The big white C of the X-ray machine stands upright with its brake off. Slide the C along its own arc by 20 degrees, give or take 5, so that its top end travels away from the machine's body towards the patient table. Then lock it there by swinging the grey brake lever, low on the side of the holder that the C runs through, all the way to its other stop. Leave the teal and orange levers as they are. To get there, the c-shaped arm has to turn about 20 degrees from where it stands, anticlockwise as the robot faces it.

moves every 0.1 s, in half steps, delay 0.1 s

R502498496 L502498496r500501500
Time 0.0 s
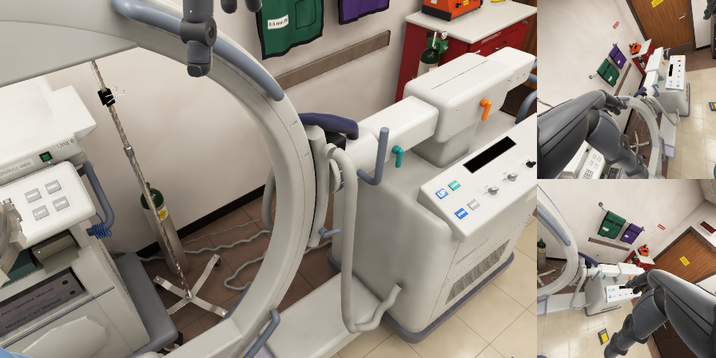C542 R574531332500600500520500598096t517487622i529606624m506607625r482607621e624524269 L488531329500600500480500402096t517513622i529394624m506393625r482393621e441535267

L500502498502500500500t500495502i499506501m500506500r501506500
L496512504508502503500t500489502i499511501m500512500r501512500
L489528513516504505500i499511501m500512500r501512500
L480548524523504508500t500489500i499512500m500512500r501512500
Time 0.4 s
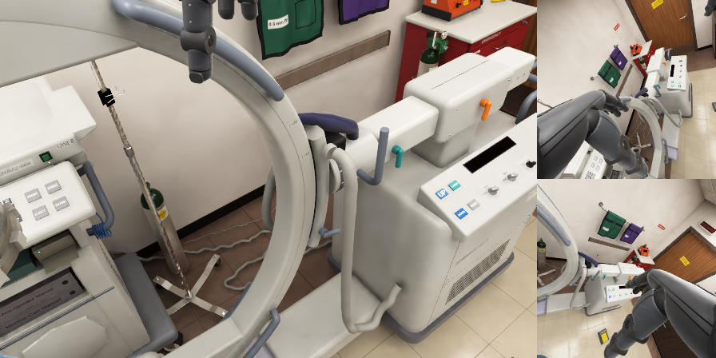C542 R574531332500600500520500598096t517487622i529606624m506607625r482607621e624524269 L486534331498600506479505402083t517504624i528404625m506403625r483404621e437538266

L477562532527506508500t500490500i499512500m500512500r501512500
L477568536529508509500t500490500i499511500m500512500r501512500
L476572540531508511500t500488500i499511500m500512500r501512500
L480574540531506511500t500489500i499512500m500512500r501512500
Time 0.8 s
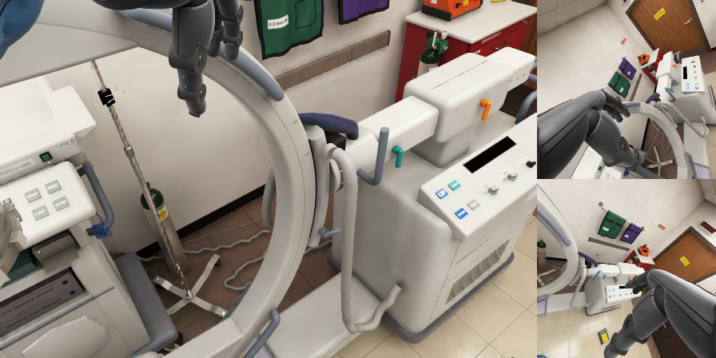C542 R573531332500600500520500598096t517487622i529606624m506607625r482607621e624524269 L480549341492596527473524407058t517492624i527418625m506417625r484418621e425553268

L484574541529506511500t500490500i499512500m500512500r501512500
L486576541529506511500t500491500i499512500m500512500r501512500
R504498494 L488576543529506511500t500491500i499513500m500512500r501512500
L492576545527506510500t500490500i499513500m500512500r501512500
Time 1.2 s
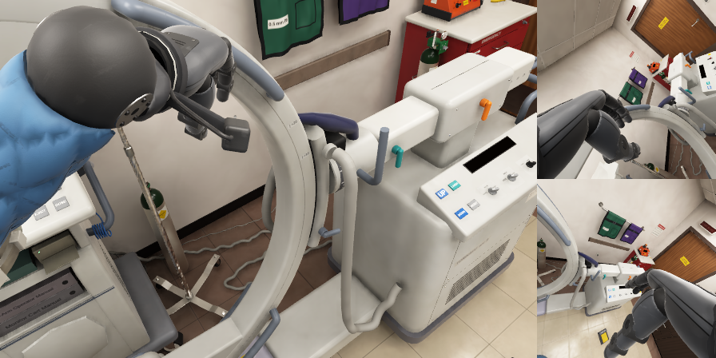C542 R574531332500600500520500598096t517487622i529606624m506607625r482607621e624524269 L476566352487586548466542416032t517480624i525433625m506432625r486432621e416574274

L494576548525506512500t500489500i499506500m500511500r500506500
L498576548525504512500t500488500i499506500m500506500r501506500
L502576548525504512500t500498499i500503499m500501499e505622533
L506576551525502514500t501490497i499508498m500504499e508610519
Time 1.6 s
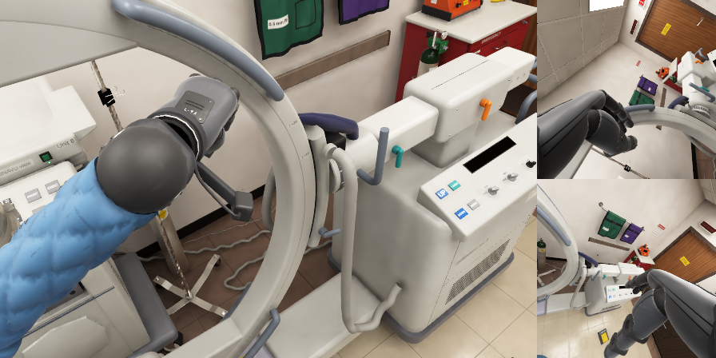C542 R574531332500600500520500598096t517487622i529606624m506607625r482607621e624524269 L475583363482574564459554426011t517468624i525441625m506441625r486441621e415600283

L508574551525500514500t500497500i500501500m500501500e513582507
L511570553523500514500t500495499i500502499m500501500e510560501
L515566554521500516500t501488496i500506497m500503498e511538507
L519562554521500516500t499500500i500498500m500499500
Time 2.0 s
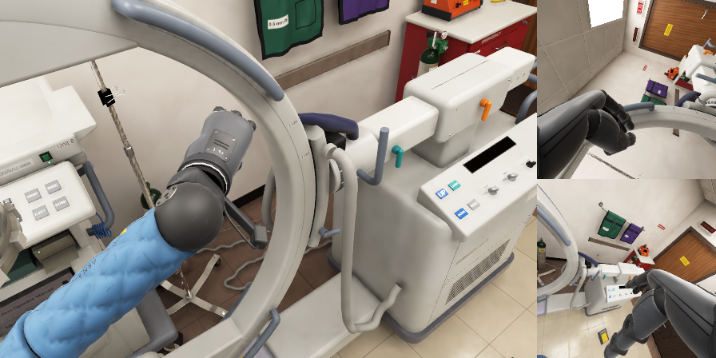C542 R574531332500600500520500598096t517487622i529606624m506607625r482607621e624524269 L476597375476562574453560435004t517464623i524445624m506443624r486442621e417612284

L523560556521498516500t500498500i500500501m500501500
L529560559519496518500i500499501
L537558561518496520500t501492497i500505498m500503499
L545558564518494520500t500503501i500497500m500499500
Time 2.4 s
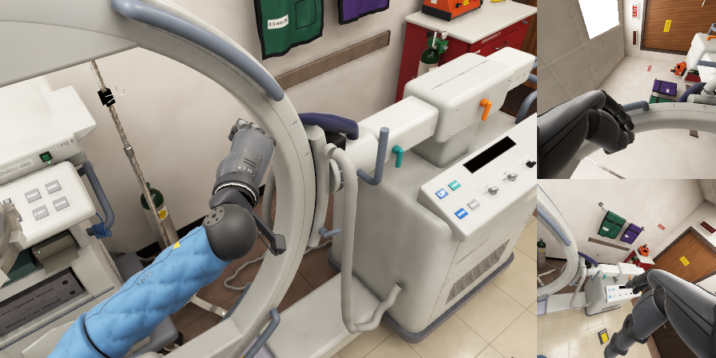C542 R574531332500600500520500598096t517487622i529606624m506607625r482607621e624524269 L482612390466546582446562443000t517460622i524446624m506444624r486442621e426629292

L551554565518492520500i500496501m500498501
L555546565516490521500
L557540565516488523500
L561536565514488523500
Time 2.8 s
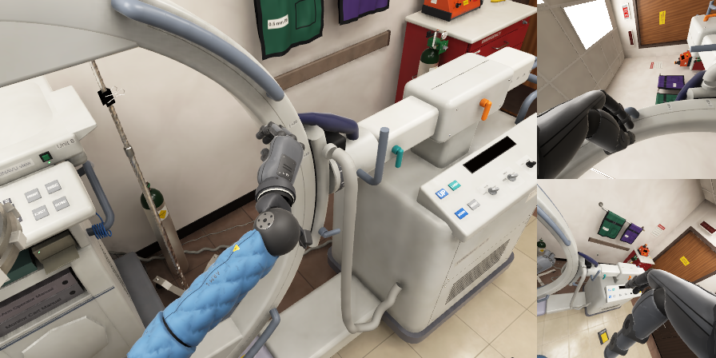C542 R574531332500600500520500598096t517487622i529606624m506607625r482607621e624524269 L491622404456531584441560446005t517464623i524443624m506443625r486442621e440643300

L563532566514486523500
L565526566514484523500
L561518557512486521500e590510546
L550510544509488517500
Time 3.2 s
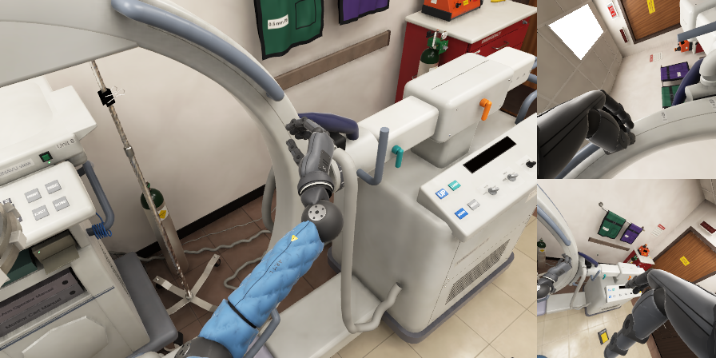C542 R574531332500600500520500598096t517487622i529606624m506607625r482607621e624524269 L507629420441512580436554445005t517464623i524442625m506443625r486442621e466652313

L533506531507490511500
L521502518503494506500
L509498507502498504500
L502498500
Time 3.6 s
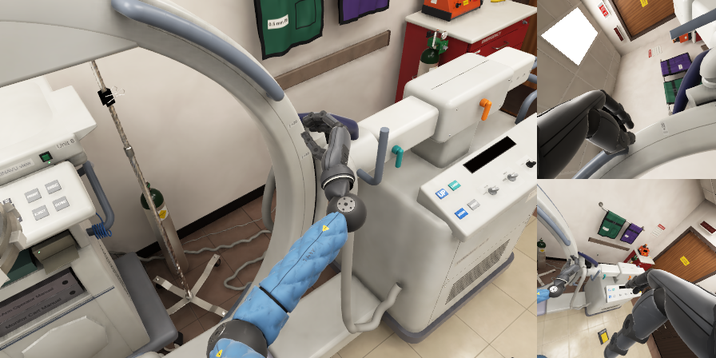C542 R574531332500600500520500598096t517487622i529606624m506607625r482607621e624524269 L512630425437505577436552444005t517464623i524442625m506443625r486442621e475652317

L500498498
hold
hold
hold
L500496496
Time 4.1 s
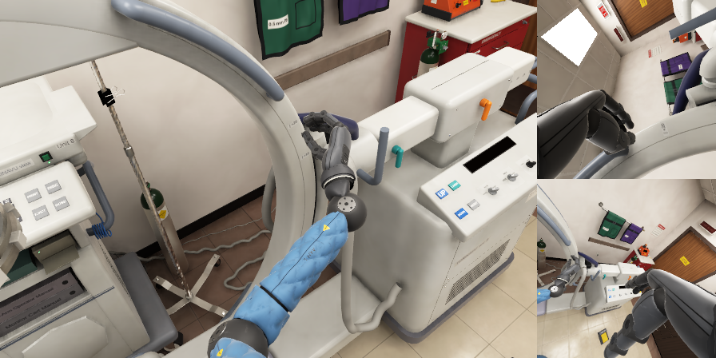C542 R574531332500600500520500598096t517487622i529606624m506607625r482607621e624524269 L512630425437505577435552444005t517464623i524442625m506443625r486442621e475652317

L501494494
hold
hold
L500496496
hold
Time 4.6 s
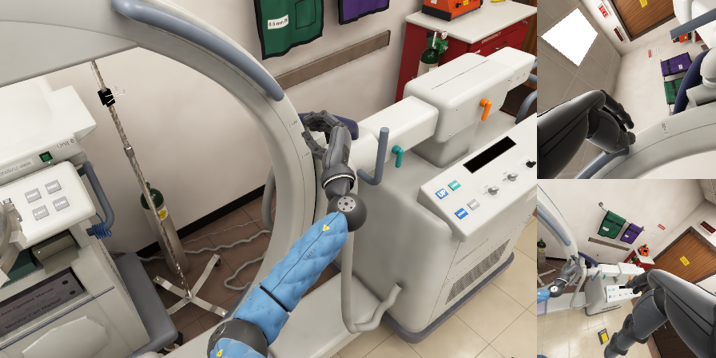C542 R574531332500600500520500598096t517487622i529606624m506607625r482607621e624524269 L512629425437505577435552444005t517464623i524442625m506443625r486442621e474652317

L498496500t500498500i500502500m500503500r500504500
L491498513t500496500i500505500m500505500r501506500
L480498528m500505500
L468496541t500496501i500505500m500504500
L462492549t500497501
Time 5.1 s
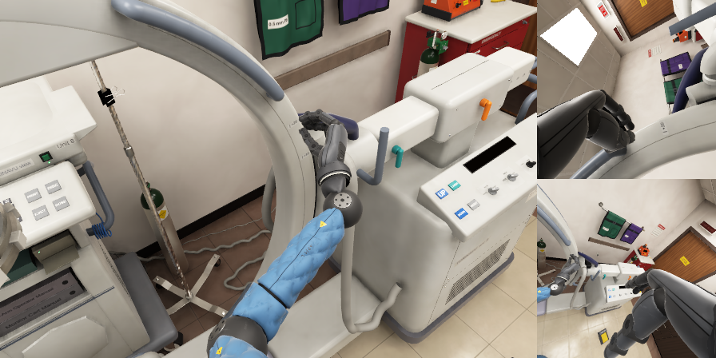C542 R574531332500600500520500598096t517487622i529606624m506607625r482607621e624524269 L509630430437505577435552444000t517461623i524446625m506447625r487448621e474649319

L460486545t500496499i500503499m500502499
L465482533t501488495i499508497m500504498
L475478516t501489495
L484476501t501489496
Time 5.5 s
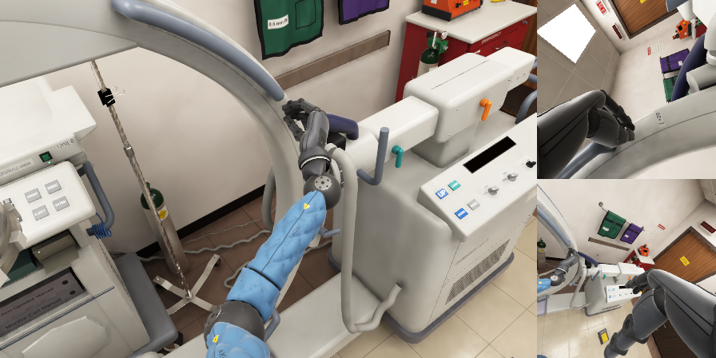C542 R574531332500600500520500598096t517487622i529606624m506607625r482607621e624524269 L500627439437506577436552444000t517458623i524448625m506449624r487448621e473645322

L491478493t501497499i500503499m500501500
L495480492i500502499
L497482492502500498500t501497499
L493478491
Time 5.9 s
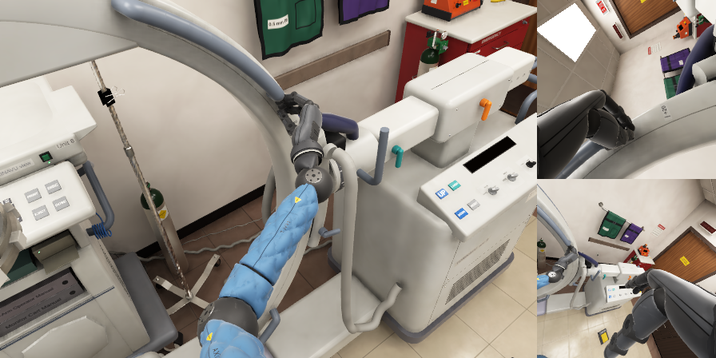C542 R574531332500600500520500598096t517487622i529606624m506607625r482607621e624524269 L498624439437506578435552444000t517459623i524448625m506450625r487449621e471645322

L489472489504498498500t500497499
L485464487r500499500
L481456484506498497500
L478448480
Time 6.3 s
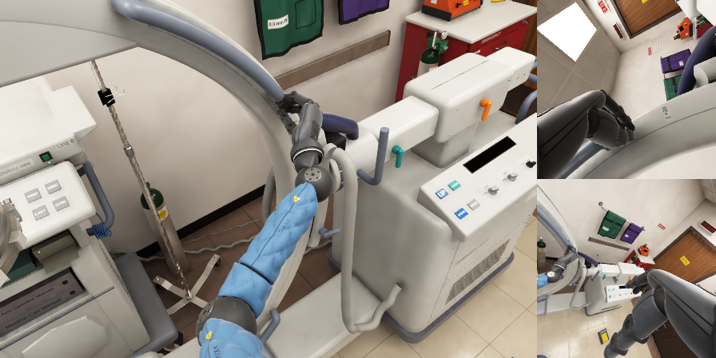C542 R574531333500600500520500598096t517487622i529606624m506607625r482607621e624524269 L499624439438507578436552444000t516459623i524448625m506450625r487450621e470645321

L474440480508496497500e485482507
L470436479510496495500
L468432477510496495500
L466430477510496495500
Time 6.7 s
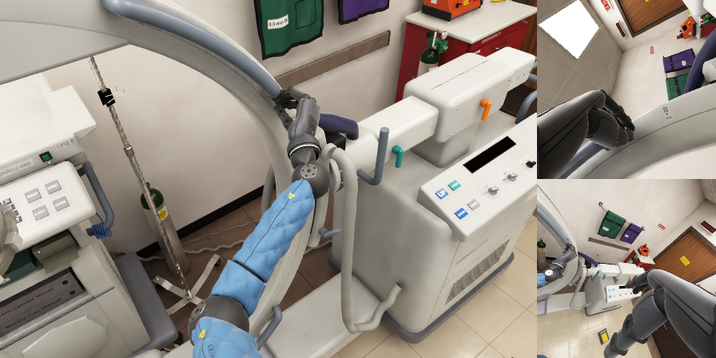C542 R574531333500600500520500598096t517487622i529606624m506607625r482607621e624523268 L496619437438508578437555445000t516459623i524448625m506450625r487451620e466643321

L464430477511496493500
L464430477509496493500
L462430475509496493500
L460428474511498493500
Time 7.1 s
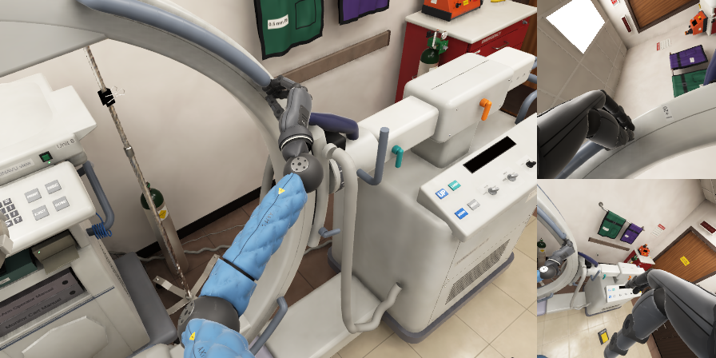C542 R574531332500600500520500598096t517487622i529606624m506607625r482607621e624523268 L492610434438508578440559446000t516459623i524448625m506450625r487451620e463641321

L458428472511498493500
L456426470511496493500
L454426470511496491500
L453424468511496491500
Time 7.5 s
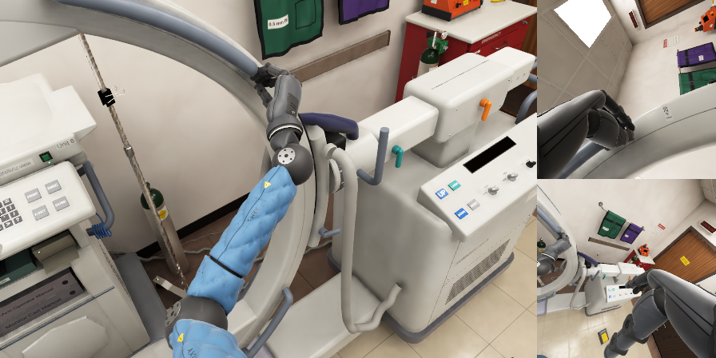C542 R574531333500600500520500598096t517487622i529606624m506607625r482607621e624523268 L487601431439508579443564449000t516459623i524448625m506450625r487451619e458639320

L451424468511496493500
L449424465511496493500e474474502
L449426465511496491500
L449428465511496491500
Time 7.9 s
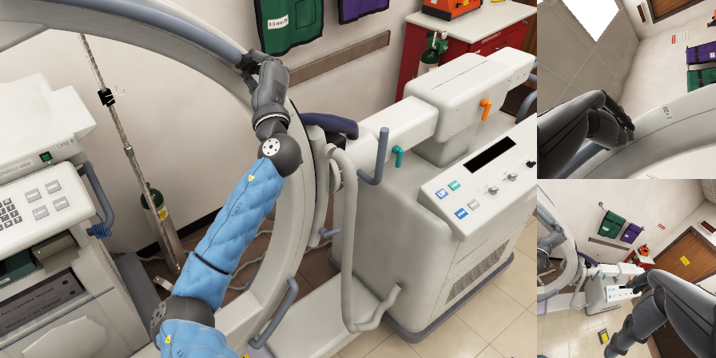C542 R575531333500600500520500598096t517487622i529606624m506607625r482607621e624523268 L481591427439509579447569451000t516459623i524448625m506450625r487452619e453636319

L451434466511496493500t501496499i500503499
L453438468510496495500
L454442470508496495500
L458446470509496493500
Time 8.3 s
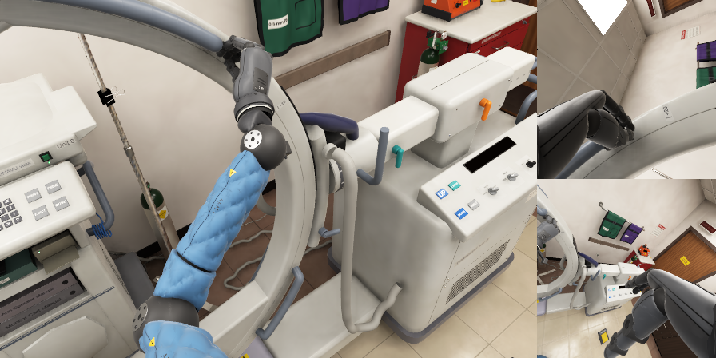C542 R574531332500600500520500598096t517487622i529606624m506607625r482607621e624523268 L474582422439509579450573454000t517459623i524448625m506450625r487451619e449633318

L462452473
L464456475506498495500
L468462477506498495500
L472466480506496497500
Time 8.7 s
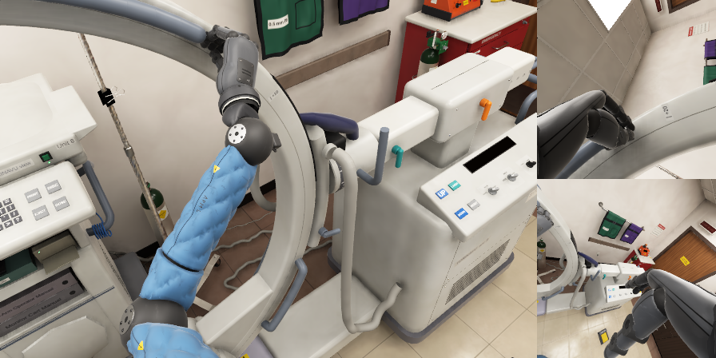C542 R574531332500600500520500598096t517487622i529606624m506607625r482607621e624523268 L470577419440509579453576455000t517459623i524448625m506450625r487451619e446632317

L475470484
L479474484504498498500
L483478487504498498500
hold
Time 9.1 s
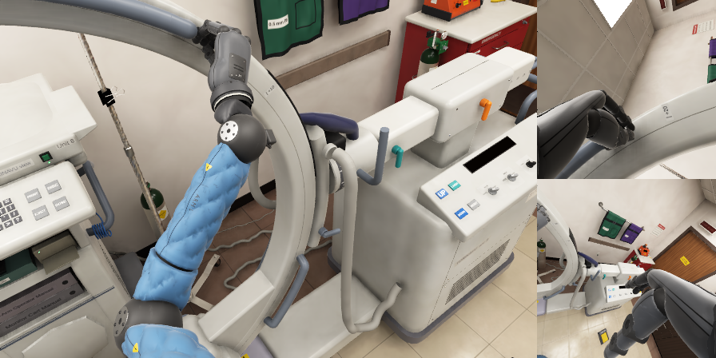C542 R574531332500600500520500598096t517487622i529606624m506607625r482607621e624524269 L468574418440509579454577456000t517459623i524448625m506450625r487452619e445631316

hold
L493488491
L501494492
L519504486
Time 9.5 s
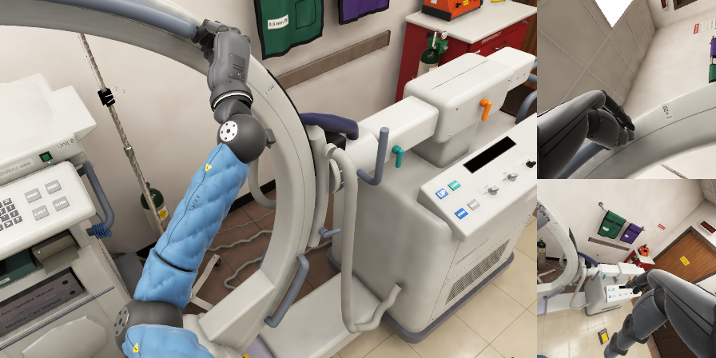C542 R574531332500600500520500598096t517487622i529606624m506607625r482607621e624524269 L468574418439509579455578456000t517459623i524448625m506450625r487451619e445631316

L538512477t500497499i500502500m500499500e518514506
L551516468t499511502i501489503m500489503r499486504
L552510460t499536503i503470504m500468505r497466505
L550506454t500549500i505449499m500449501r496453502
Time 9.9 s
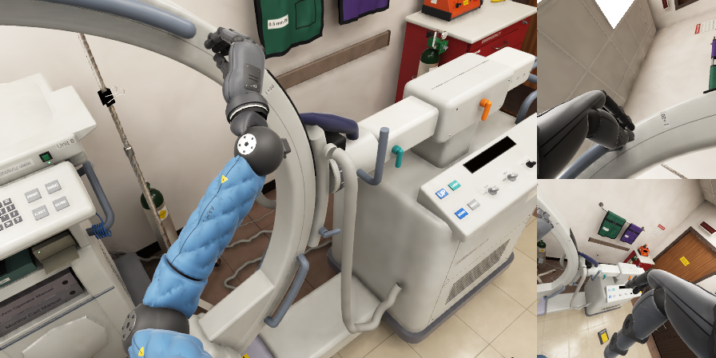C542 R574531332500600500520500598096t517487622i529606624m506607625r482607621e624524269 L476577411439508579455578457015t516469626i525437628m506438628r486436624e449635317

L544504452t501544496m500459498
L542504449i503473495r498480497
L540504449i501490497m500488497r499488496
L536502455r499492497
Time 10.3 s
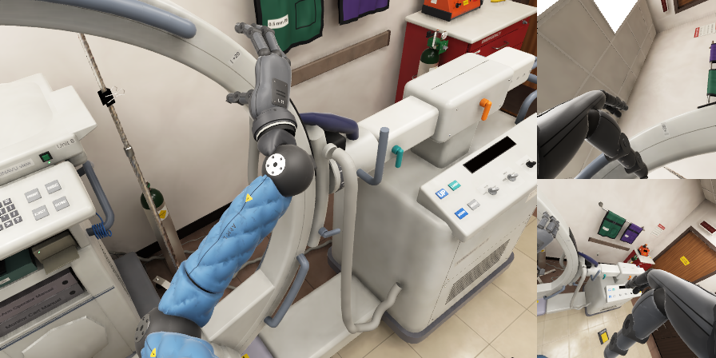C542 R574531332500600500520500598096t517487622i529606624m506607625r482607621e624524269 L484579403439508579455578457096t517511622i529395624m506398626r483400623e451638316

L531500463m500496499
L522500474
L515500483
hold
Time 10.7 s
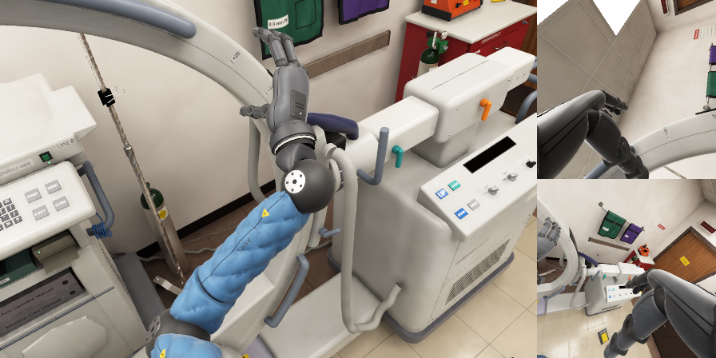C542 R574531332500600500520500598096t517487622i529606624m506607625r482607621e624524269 L490580396439508579455578457096t517513622i529396624m506393625r482393621e455641317

hold
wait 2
R502500496 L502498496
R502504496e501510508 L502504496e506512501
R502512496e503522512 L502512496e512526501
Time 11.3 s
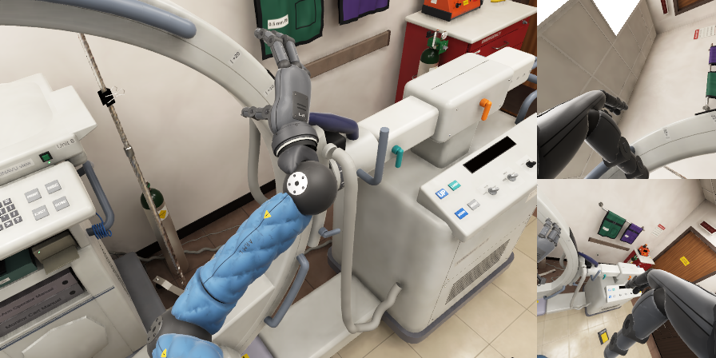C542 R574531332500600500520500598096t517487622i529606624m506607625r482607621e624524270 L490580396439508579455578457096t517513622i529396624m506393625r482393621e455642316

R504520496e503530514 L502520496e516536501
R504526496e501536512 L502524496e516542501
R503534494e501542510 L502530496e516548501
R503540494e503546510 L502538496e516554499
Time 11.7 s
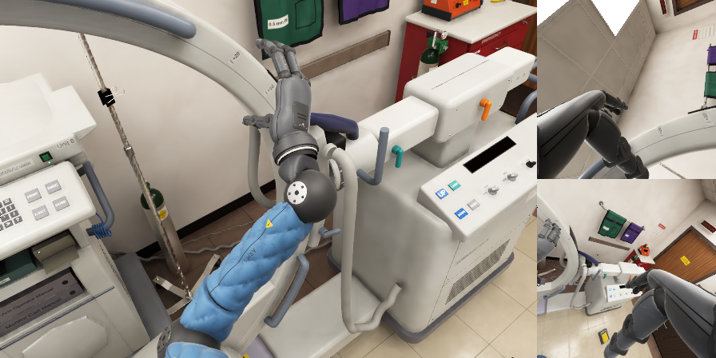C542 R574537332500600500520500598096t517487622i529606624m506607625r482607621e625532272 L490586396439508579455578457096t517513622i529396624m506393625r482393621e458651316

R503546494e505548512 L502544496e516558495
R502548496e507548513 L502548496e515558493
R502546496e505546510 L502544496e512554495
R502538496e501544508 L502538496e510548499
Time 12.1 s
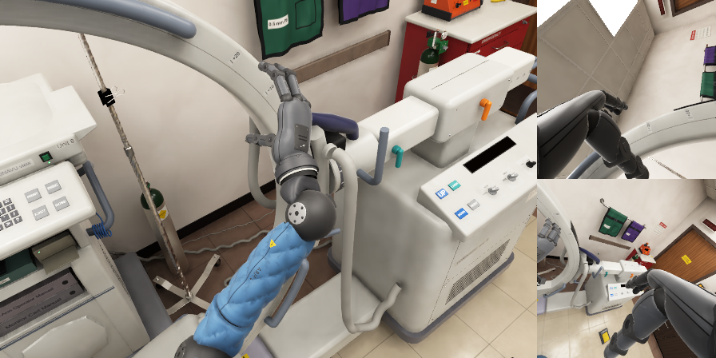C542 R574547332500600500520500598096t517487622i529606624m506607625r482607621e626542274 L490596396439508579455578457096t517513622i529396624m506393625r482393621e461663315

R502536496e499544506 L502534496e510544501
R500538496e499544506 L502536496e510546501
R500540496e499544508 L500538496e510548501
R502536496e497544506 L500536496e508546501
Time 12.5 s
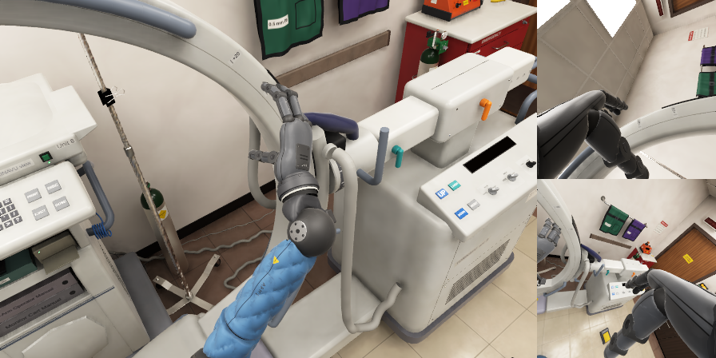C542 R574556332500600500520500598096t517487622i529606624m506607625r482607621e626551275 L490605396439508579455578457096t517513622i529395624m506393625r482393621e463673315

R502538496e499544506 L502538496e508546501
R502538496e499544506 L502536496e510544503
R502540496e501546508 L502538496e510546501
R502538496e501544508 L502538496e508546501
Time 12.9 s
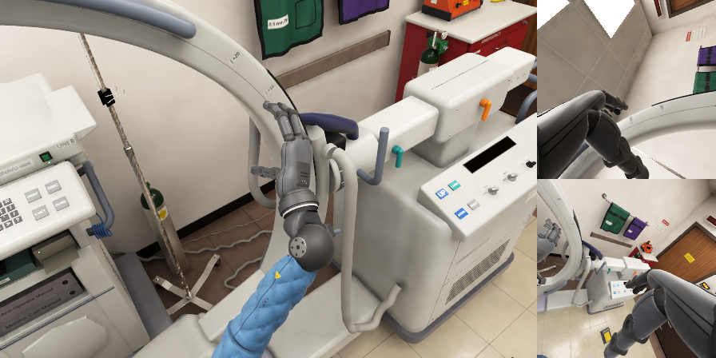C542 R574565332500600500520500598096t517487622i529606624m506607625r482607621e627561276 L490614396439508579455578457096t517513622i529395624m506393625r482393621e464683315

R502538496e499542506 L502538498e508544501
R502536496e499542506 L500536498e508544503
R502540496e501544508 L500540496e508546501
R502540496e501544508 L502540496e508546501
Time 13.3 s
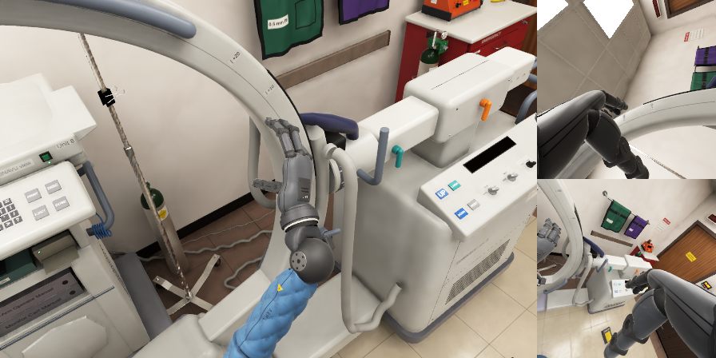C542 R574574332500600500520500598096t517487622i529606624m506607625r482607621e627570277 L490623396439508579455578457096t517513622i529395624m506393625r482393621e466693315

R502538496e499544506 L502536496e510544503
R502536496e497544506 L502534496e510544505
R500540496e499544508 L502538496e508546503
R500540496e501544508 L500538498e508546503
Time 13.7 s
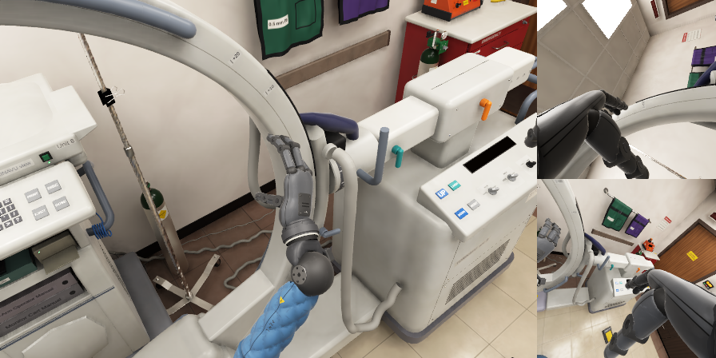C542 R574583332500600500520500598096t517487622i529606624m506607625r482607621e627579278 L491632396439508579455578457096t517513622i529395624m506393625r482393621e467704315

R502540496e501544508 L500540498e508546501
R502538496e501544508 L502538496e508546503
R502540496e501544508 L502538496e510546503
R502540496e501544508 L502538496e510546503
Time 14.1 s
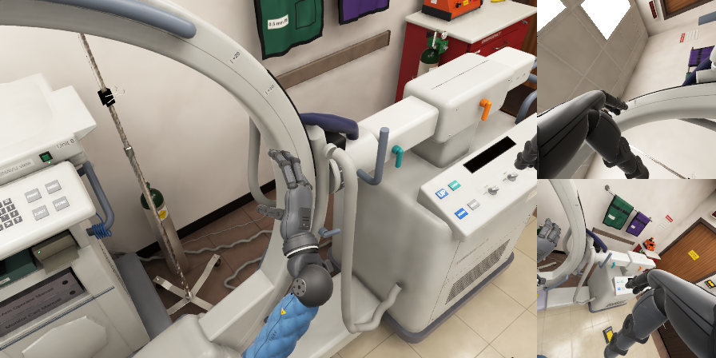C542 R574591332500600500520500598096t517487622i529606624m506607625r482607621e627587279 L490640396439508579455578457096t517513622i529395624m506393625r482393621e468711315

R502540496e501544508 L502538498e508546503
R502538496e501544508 L500538498e508546505
R502540498e501544510 L500540496e510548503
R500538498e499544510 L502538496e510546505
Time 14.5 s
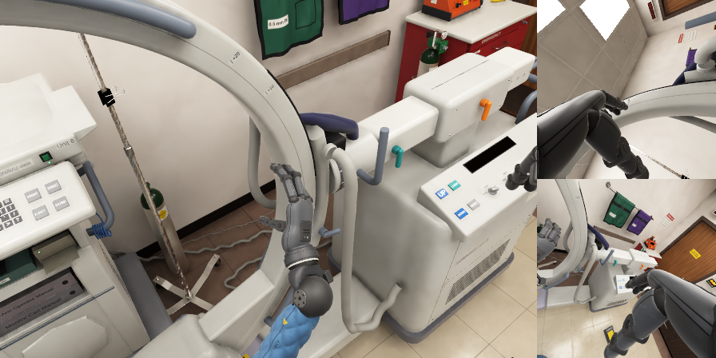C542 R574601332500600500520500598096t517487622i529606624m506607625r482607621e628598281 L490650396439508579455578457096t517513622i529395624m506393625r482393621e470724316

R500540496e501544510 L502538496e510546505
R500538496e501544510 L500536496e510546505
R502538496e501544510 L500536496e510546505
R502538496e501544512 L502538498e512548505
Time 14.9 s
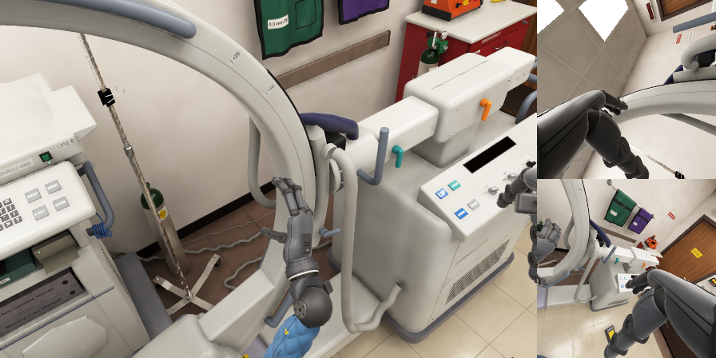C542 R574610333500600500520500598096t517487622i529606624m506607625r482607621e628608282 L490659396439508579455578457096t517513622i529395624m506393625r482393621e472734317

R503538494e501544512 L502538498e514548505
R500534496e499542510 L502532496e513544509
R500526496e493540507 L501524494e511538515
R501518494e495530508 L500516496e511530511
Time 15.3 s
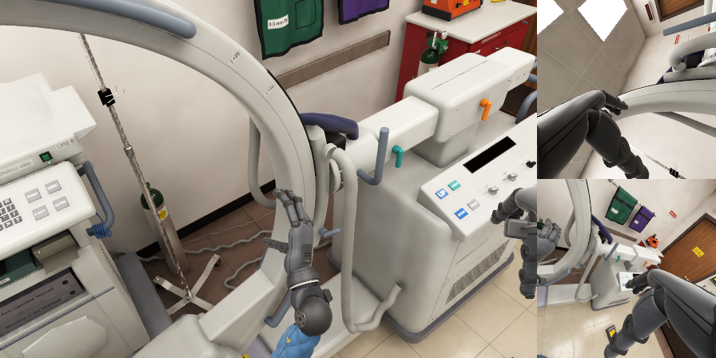C542 R574619333500600500520500598096t517487622i529606624m506607625r482607621e628617284 L491667396439508579455578457096t517513622i529395624m506393625r482393621e474744318

R501510494e499520508 L500510496e514520505
R501504494 Le512512499
hold
R502500496
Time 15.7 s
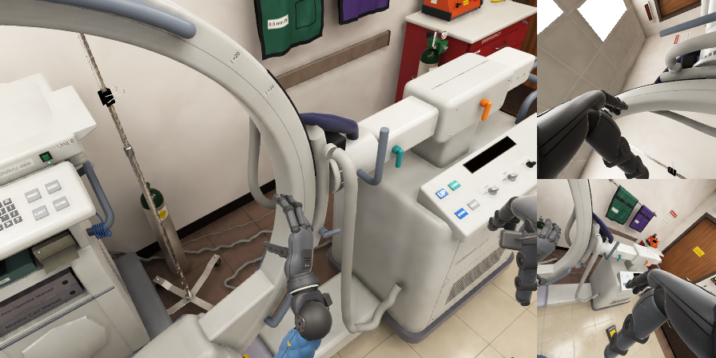C542 R574621332500600500520500598096t517487622i529606624m506607625r482607621e627619285 L490669396439508579455578457096t517513622i529395624m506393625r482393621e476747319

hold
hold
hold
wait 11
Lt514496502i501494497m500497500
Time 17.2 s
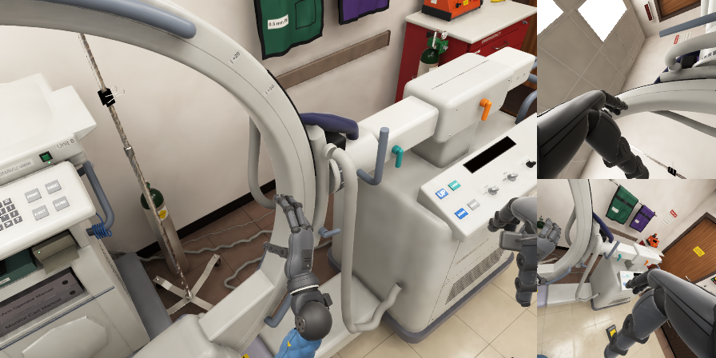C542 R574621332500600500520500598096t517487622i529606624m506607625r482607621e628619285 L490670396439508579455578457096t517513622i529395624m506393625r482393621e476747319

Lt544466499i502481490m500486497r499494498
Lt560435484i503472483m500470490r498483493
Lt545411463i504467476m500461480r497475487
Lt502411453i503477482m500474486r497469479
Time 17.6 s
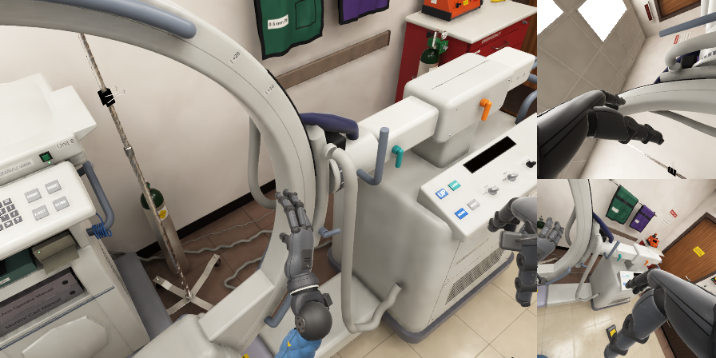C542 R574621332500600500520500598096t517487622i529606624m506607625r482607621e628619285 L490670396439508579455578457072t578457609i531372612m506365616r480378615e476747319

Lt481440465m500486489
Lm500493493
Li500498498r500497496
Lt494497499i500497496m500496496r500497496
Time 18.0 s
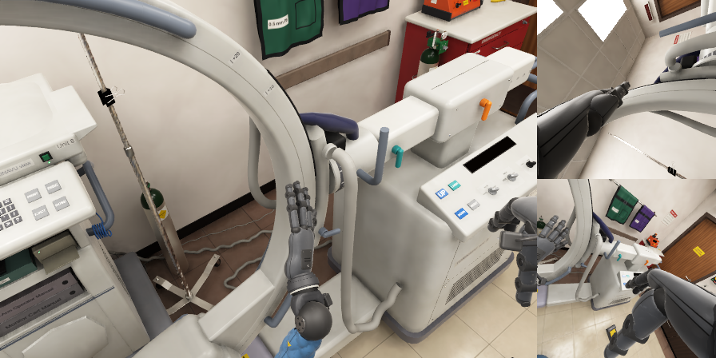C542 R574621332500600500520500598096t517487622i529606624m506607625r482607621e628619285 L491670396439508579455578457028t561398575i533360600m506349603r478356598e476747319

L504500498500502496500t499499499r500498497
L510506503499502490500t499499500i500498497r500498497
L517514508496506482500
L527522512494510473500i500497497r500499498
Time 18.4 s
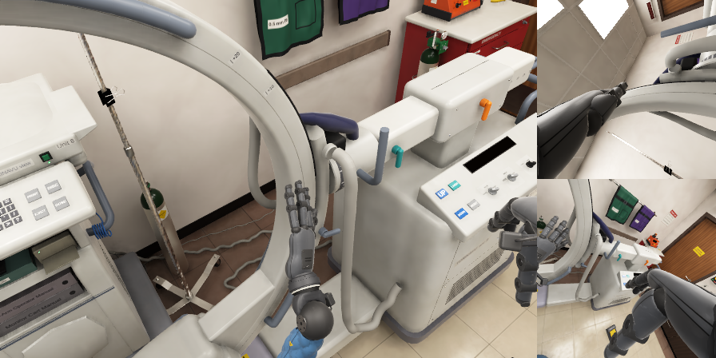C542 R574621332500600500520500598096t517487622i529606624m506607625r482607621e628619285 L492672397442514580460581457028t560397574i533360600m506347601r478358600e480748319

L529526515493510469500
L529528515493510467500e536504501
L529526515493510467500i500498497e516498503
L529526513493510467500i500499499e508496505
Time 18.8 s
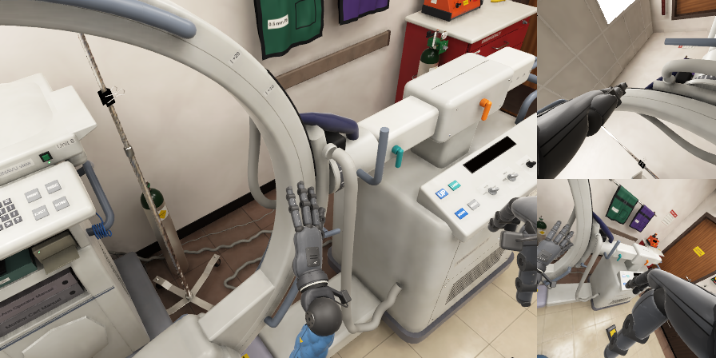C542 R574621332500600500520500598096t517487622i529606624m506607625r482607621e628619285 L499679401453531583477586455029t558397574i533357596m506347601r478359601e487749319

L527528512493512465500e504496504
L527528512491512465500i500501501e502498504
L525526512491510467500e500496504
L525526510493510467500e496496504
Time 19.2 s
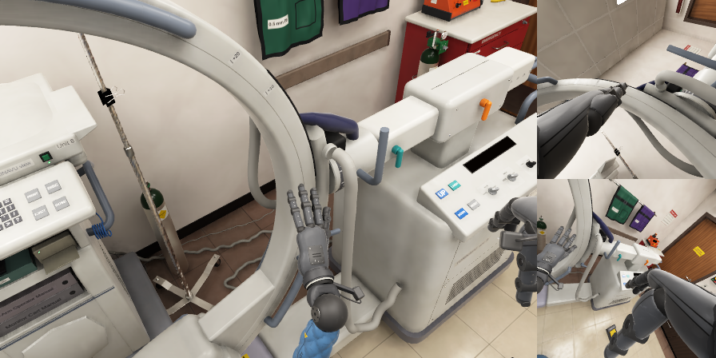C542 R574621332500600500520500598096t517487622i529606624m506607625r482607621e628619285 L504685404468545584493587451029t558397574i533357596m506347601r478359601e488749320

L523528510493510467500e496498502
L523528512491510467500e506502499
L523526512491510467500e508502499
L523526510491512467500e500500500
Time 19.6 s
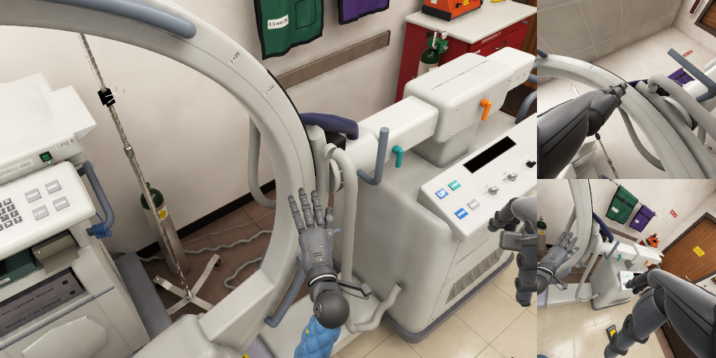C542 R574621332500600500520500598096t517487622i529606624m506607625r482607621e628619285 L511693407489557582513582445029t558397574i533357596m506347601r478359601e489749320

L521526510491512467500e490500499
L521526512491510467500e490498499
L523526512491510467500e500502496
L523526512493510465500e500504496
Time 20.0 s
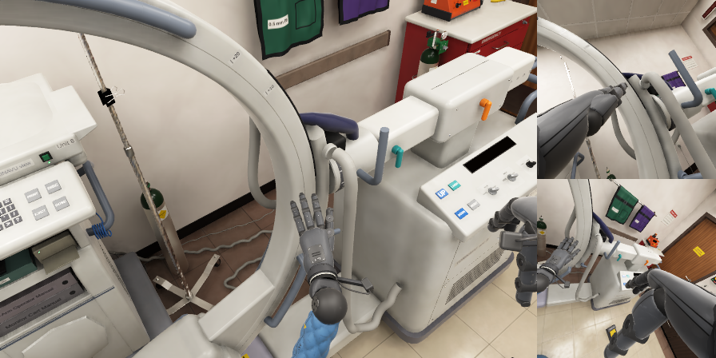C542 R574621332500600500520500598096t517487622i529606624m506607625r482607621e628619285 L516699410511562578528573438029t558397574i533357596m506347601r478359601e487749319

L521528512491510465500e494504497
L521526512491510467500e500504496
L521524512491510467500e511506493
L521526512491510467500e507506493
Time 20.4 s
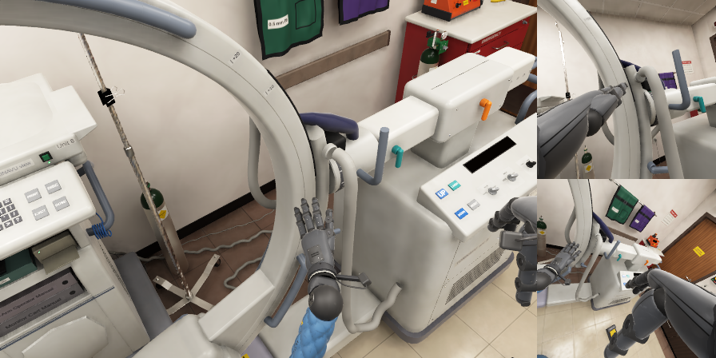C542 R574621332500600500520500598096t517487622i529606623m506607625r482607621e628619285 L522706413533562572540559431029t558397574i533357596m506347601r478359601e488750318

L521526514491510467500e494502496
L521526516491508467500e496502496
L521526516491508467500e496502498
L521528514491510467500e490502499
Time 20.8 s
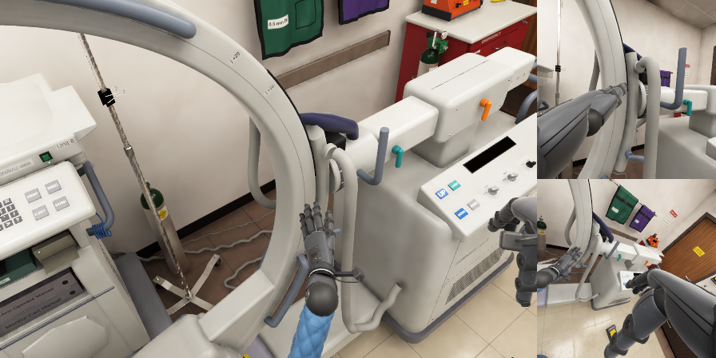C542 R574621332500600500520500598096t517487622i529606624m506607625r482607621e628619285 L527712417552556565548543424029t558397574i533357596m506347601r478359601e487751317

L521526516491510467500e496502498
L521526518491510467500e508504497
L523526518491510467500e504500498
L523526518491508467500e494498501
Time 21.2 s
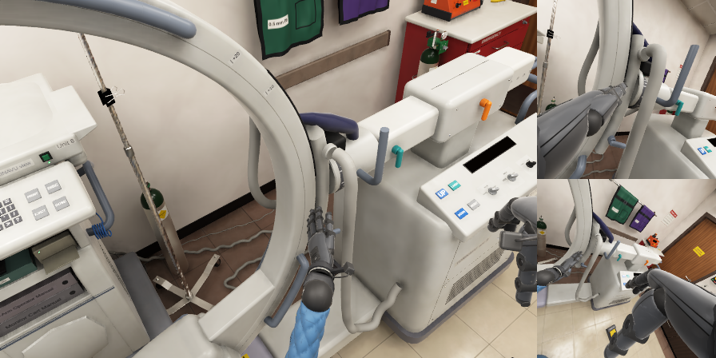C542 R574621332500600500520500598096t517487622i529606624m506607625r482607621e628619285 L532718421570545556551524417029t558397574i533357596m506347601r478359601e487751316

L522526520491508467500e498498504
L522526520491510467500
L522526522491510467500
L524526522491508467500e503492508
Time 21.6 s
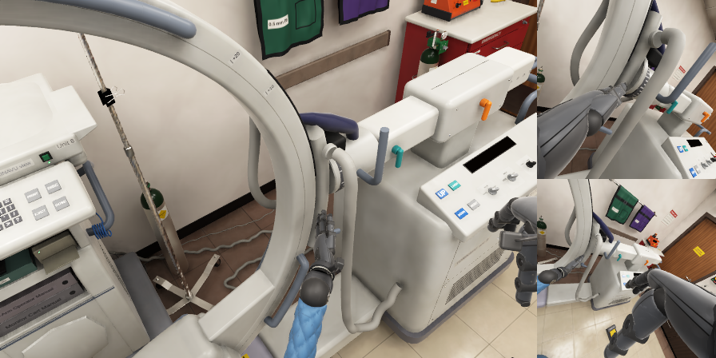C542 R574621332500600500520500598096t517487622i529606624m506607625r482607621e628619285 L537724426583529548548506413029t558397574i533357596m506347601r478359601e487751317

L524526522491508467500e493488513
L522526522491508467500e495486516
L520524520490508471500e503488514
L517516517494506477500
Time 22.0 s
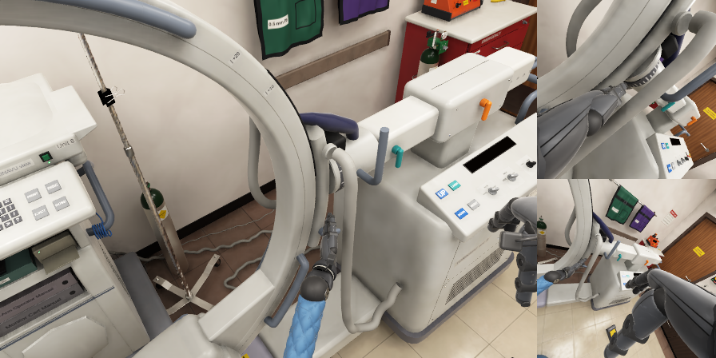C542 R574621332500600500520500598096t517487622i529606624m506607625r482607621e628619285 L543730431591511541542488410029t558397574i533357596m506347601r478359601e486749319

L513510509495504486500
L508504505497502492500
hold
L500498498
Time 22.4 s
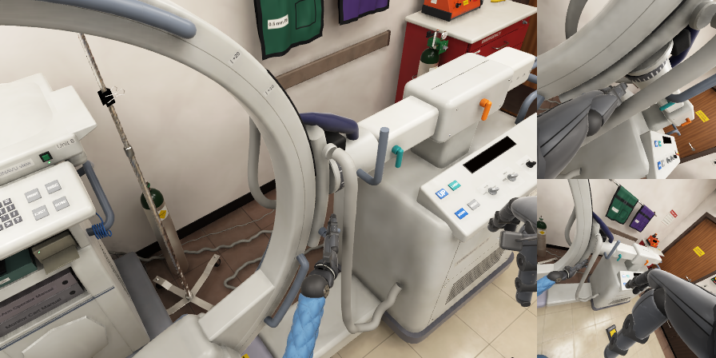C542 R574621332500600500520500598096t517487622i529606624m506607625r482607621e628619285 L544731433592505539539483410029t558397574i533357596m506347601r478359601e487748321

L500498498500500500500
hold
hold
L503498506
L509502517
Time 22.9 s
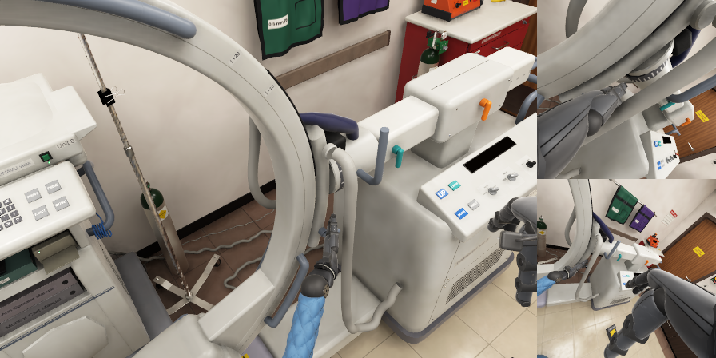C542 R574621332500600500520500598096t517487622i529606624m506607625r482607621e628619285 L544732433592505539539483410029t558397574i533357596m506347601r478359601e487748321

L514510527
L517514534502500500500
L514520527
L509524517
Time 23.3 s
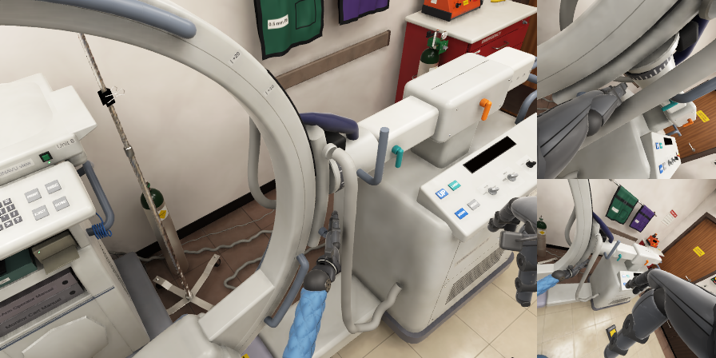C542 R574621332500600500520500598096t517487622i529606624m506607625r482607621e628619285 L547735440592505538539483409029t558397574i533357596m506347601r478359601e489742327

L503522508
L500516502
L502516498
L502518496
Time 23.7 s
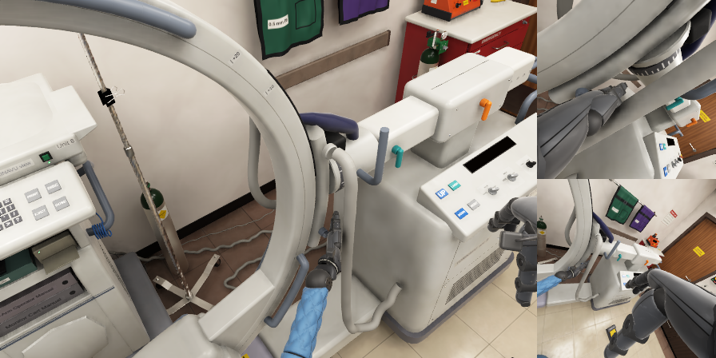C542 R574621332500600500520500598096t517487622i529606624m506607625r482607621e628619285 L548740442592504539539483409029t558397574i533357596m506347601r478359601e489741328

L500520496
L497526494500500502500
L493536491499502506500
L489548487499502512500r499495493
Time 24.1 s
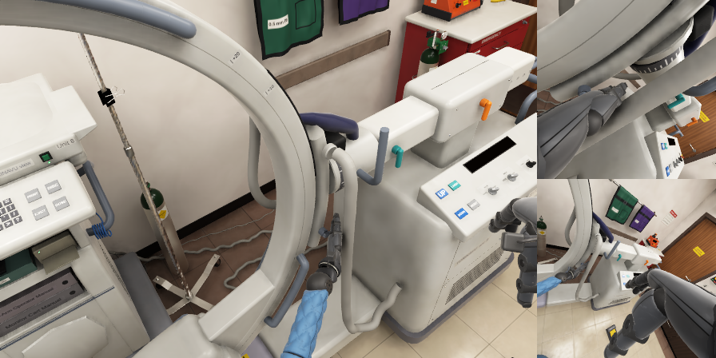C542 R574621331500600500520500598096t517487622i529606624m506607625r482607621e628619285 L548742442592504539539486409029t558397574i533357596m506347601r479361603e489740328

L484556481500502518500r499494492
L478556476502502522500r499493491
L472542476504502524500r499492489
L468534477504500522500r499491488
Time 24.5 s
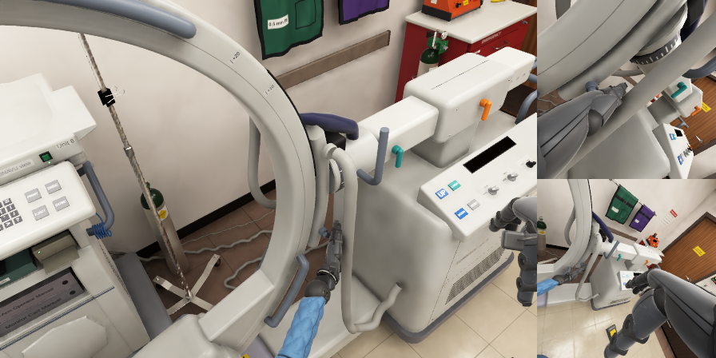C542 R574621332500600500520500598096t517487622i529606624m506607625r482607621e628619285 L547751438592515536537496407029t558397574i533357596m506347601r479362605e484742326

L464524481501498516500r499491487
L461514485r499491487
L461506489m500498498r499492487
L464500495m500495494r499491486
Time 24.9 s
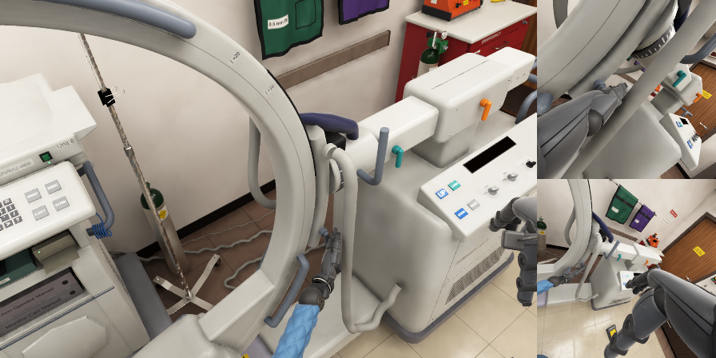C542 R574621332500600500520500598096t517487622i529606623m506607625r482607621e628619285 L544756433591524533534503406026t558397574i533357596m506351606r479359601e478744323

L468500499m500495493r499491484
Lm500493491
Lr499489484
Lm500490490r499489486
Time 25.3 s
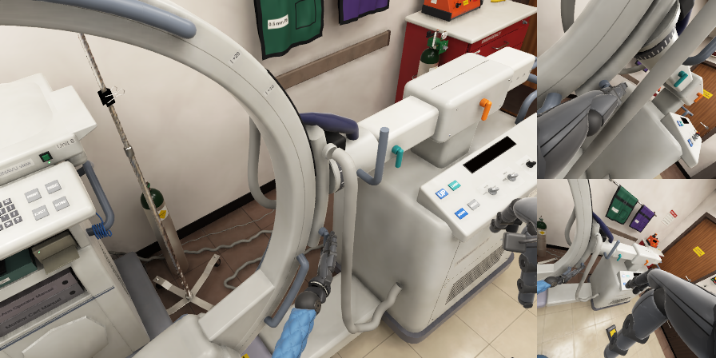C542 R574621332500600500520500598096t517487622i529606623m506607625r482607621e628619285 L542756431591524533534502406025t558397574i533357596m506354608r479360598e477745321

L479498510m500490488r499487486
L487498515r499487486
L495498514m500492490r498486484
L493492487m500492489r498485481
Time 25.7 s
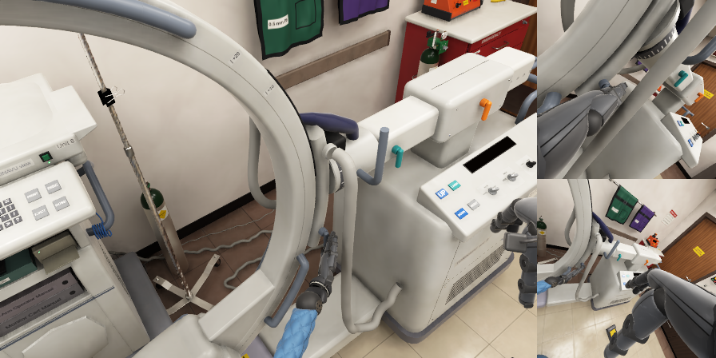C542 R574621331500600500520500598096t517487622i529606624m506607625r482607621e628619285 L543757432591525534535501406027t558397574i533357596m506350605r478359598e480746321

L488488455m500492489r499487485
L476482432r499490485
L471478421m500494491r500497495
L477480416m500499498r501505508
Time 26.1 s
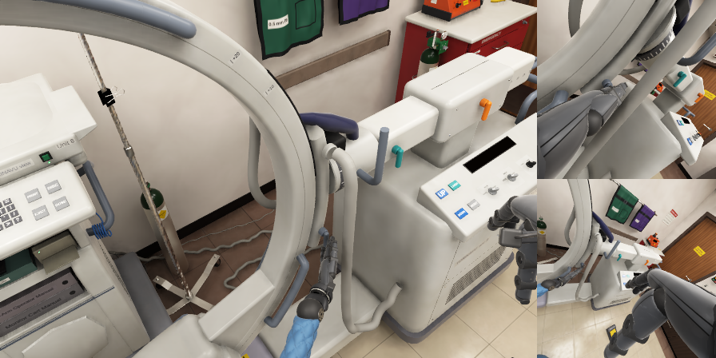C542 R574621333500600500520500598096t517487622i529606623m506607625r482607621e628619285 L540755422590525536537502407030t558397574i533357596m506344599r477346583e478756307

L481482418m500501500r501507510
L481482420r501505507
L481482422m500499499r500502502
L482482430
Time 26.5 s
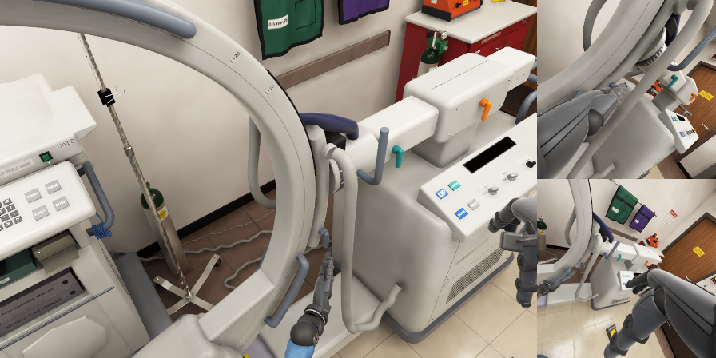C542 R574621332500600500520500598096t517487622i529606624m506607625r482607621e628619285 L535752405590525536537502407028t558397574i533357596m506347602r478356597e474762292

L485484442r500499498
L491490459r500499498
L496494476r500498497
L499496488r500498497
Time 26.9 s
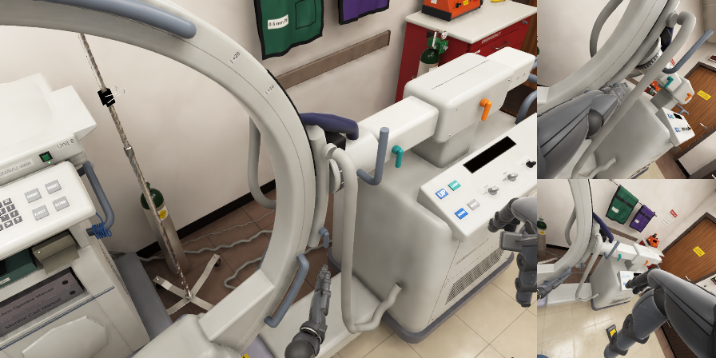C542 R574621332500600500520500598096t517487622i529606624m506607625r482607621e628619285 L532749394590525536537502407030t558397574i533357596m506345599r478358600e471763284

hold
hold
hold
hold
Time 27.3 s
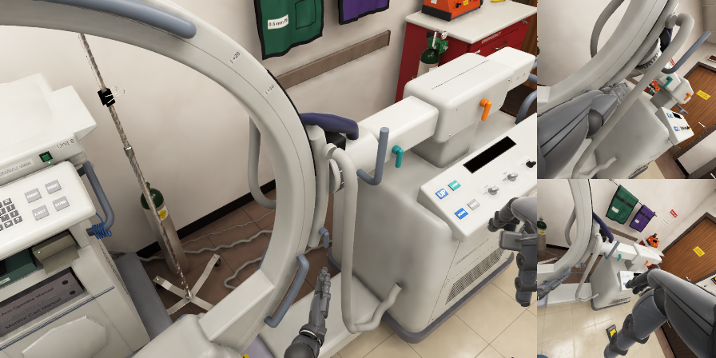C542 R574621332500600500520500598096t517487622i529606623m506607625r482607621e628619285 L532749393590525536537502407030t558397574i533357596m506345599r478358600e471763284

hold
hold
hold
hold
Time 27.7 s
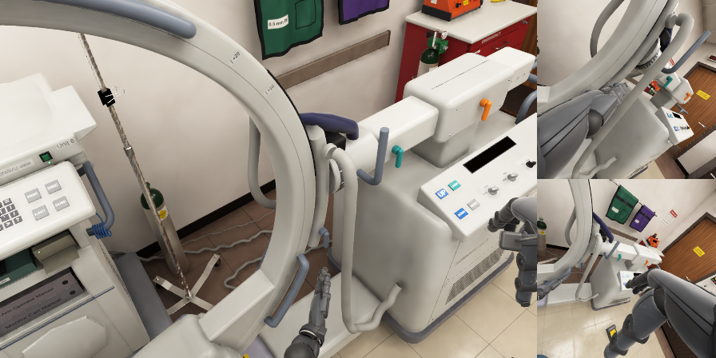C542 R574621332500600500520500598096t517487622i529606624m506607625r482607621e628619285 L532749393590525536537502407030t558397574i533357596m506345599r478358601e471763284

hold
hold
hold
hold
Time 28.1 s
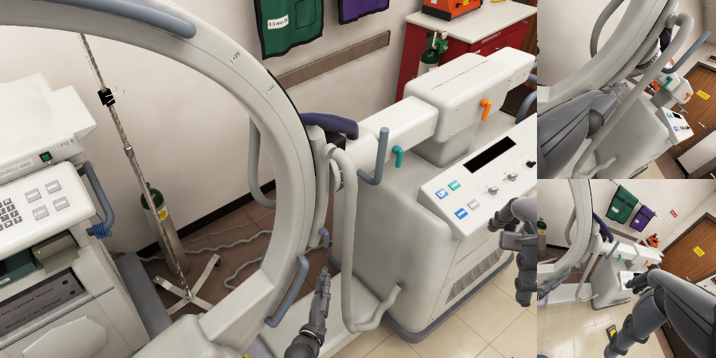C542 R574621332500600500520500598096t517487622i529606623m506607625r482607621e628619285 L532749393590525536537502407030t558397574i533357596m506345599r478358601e471763284

done
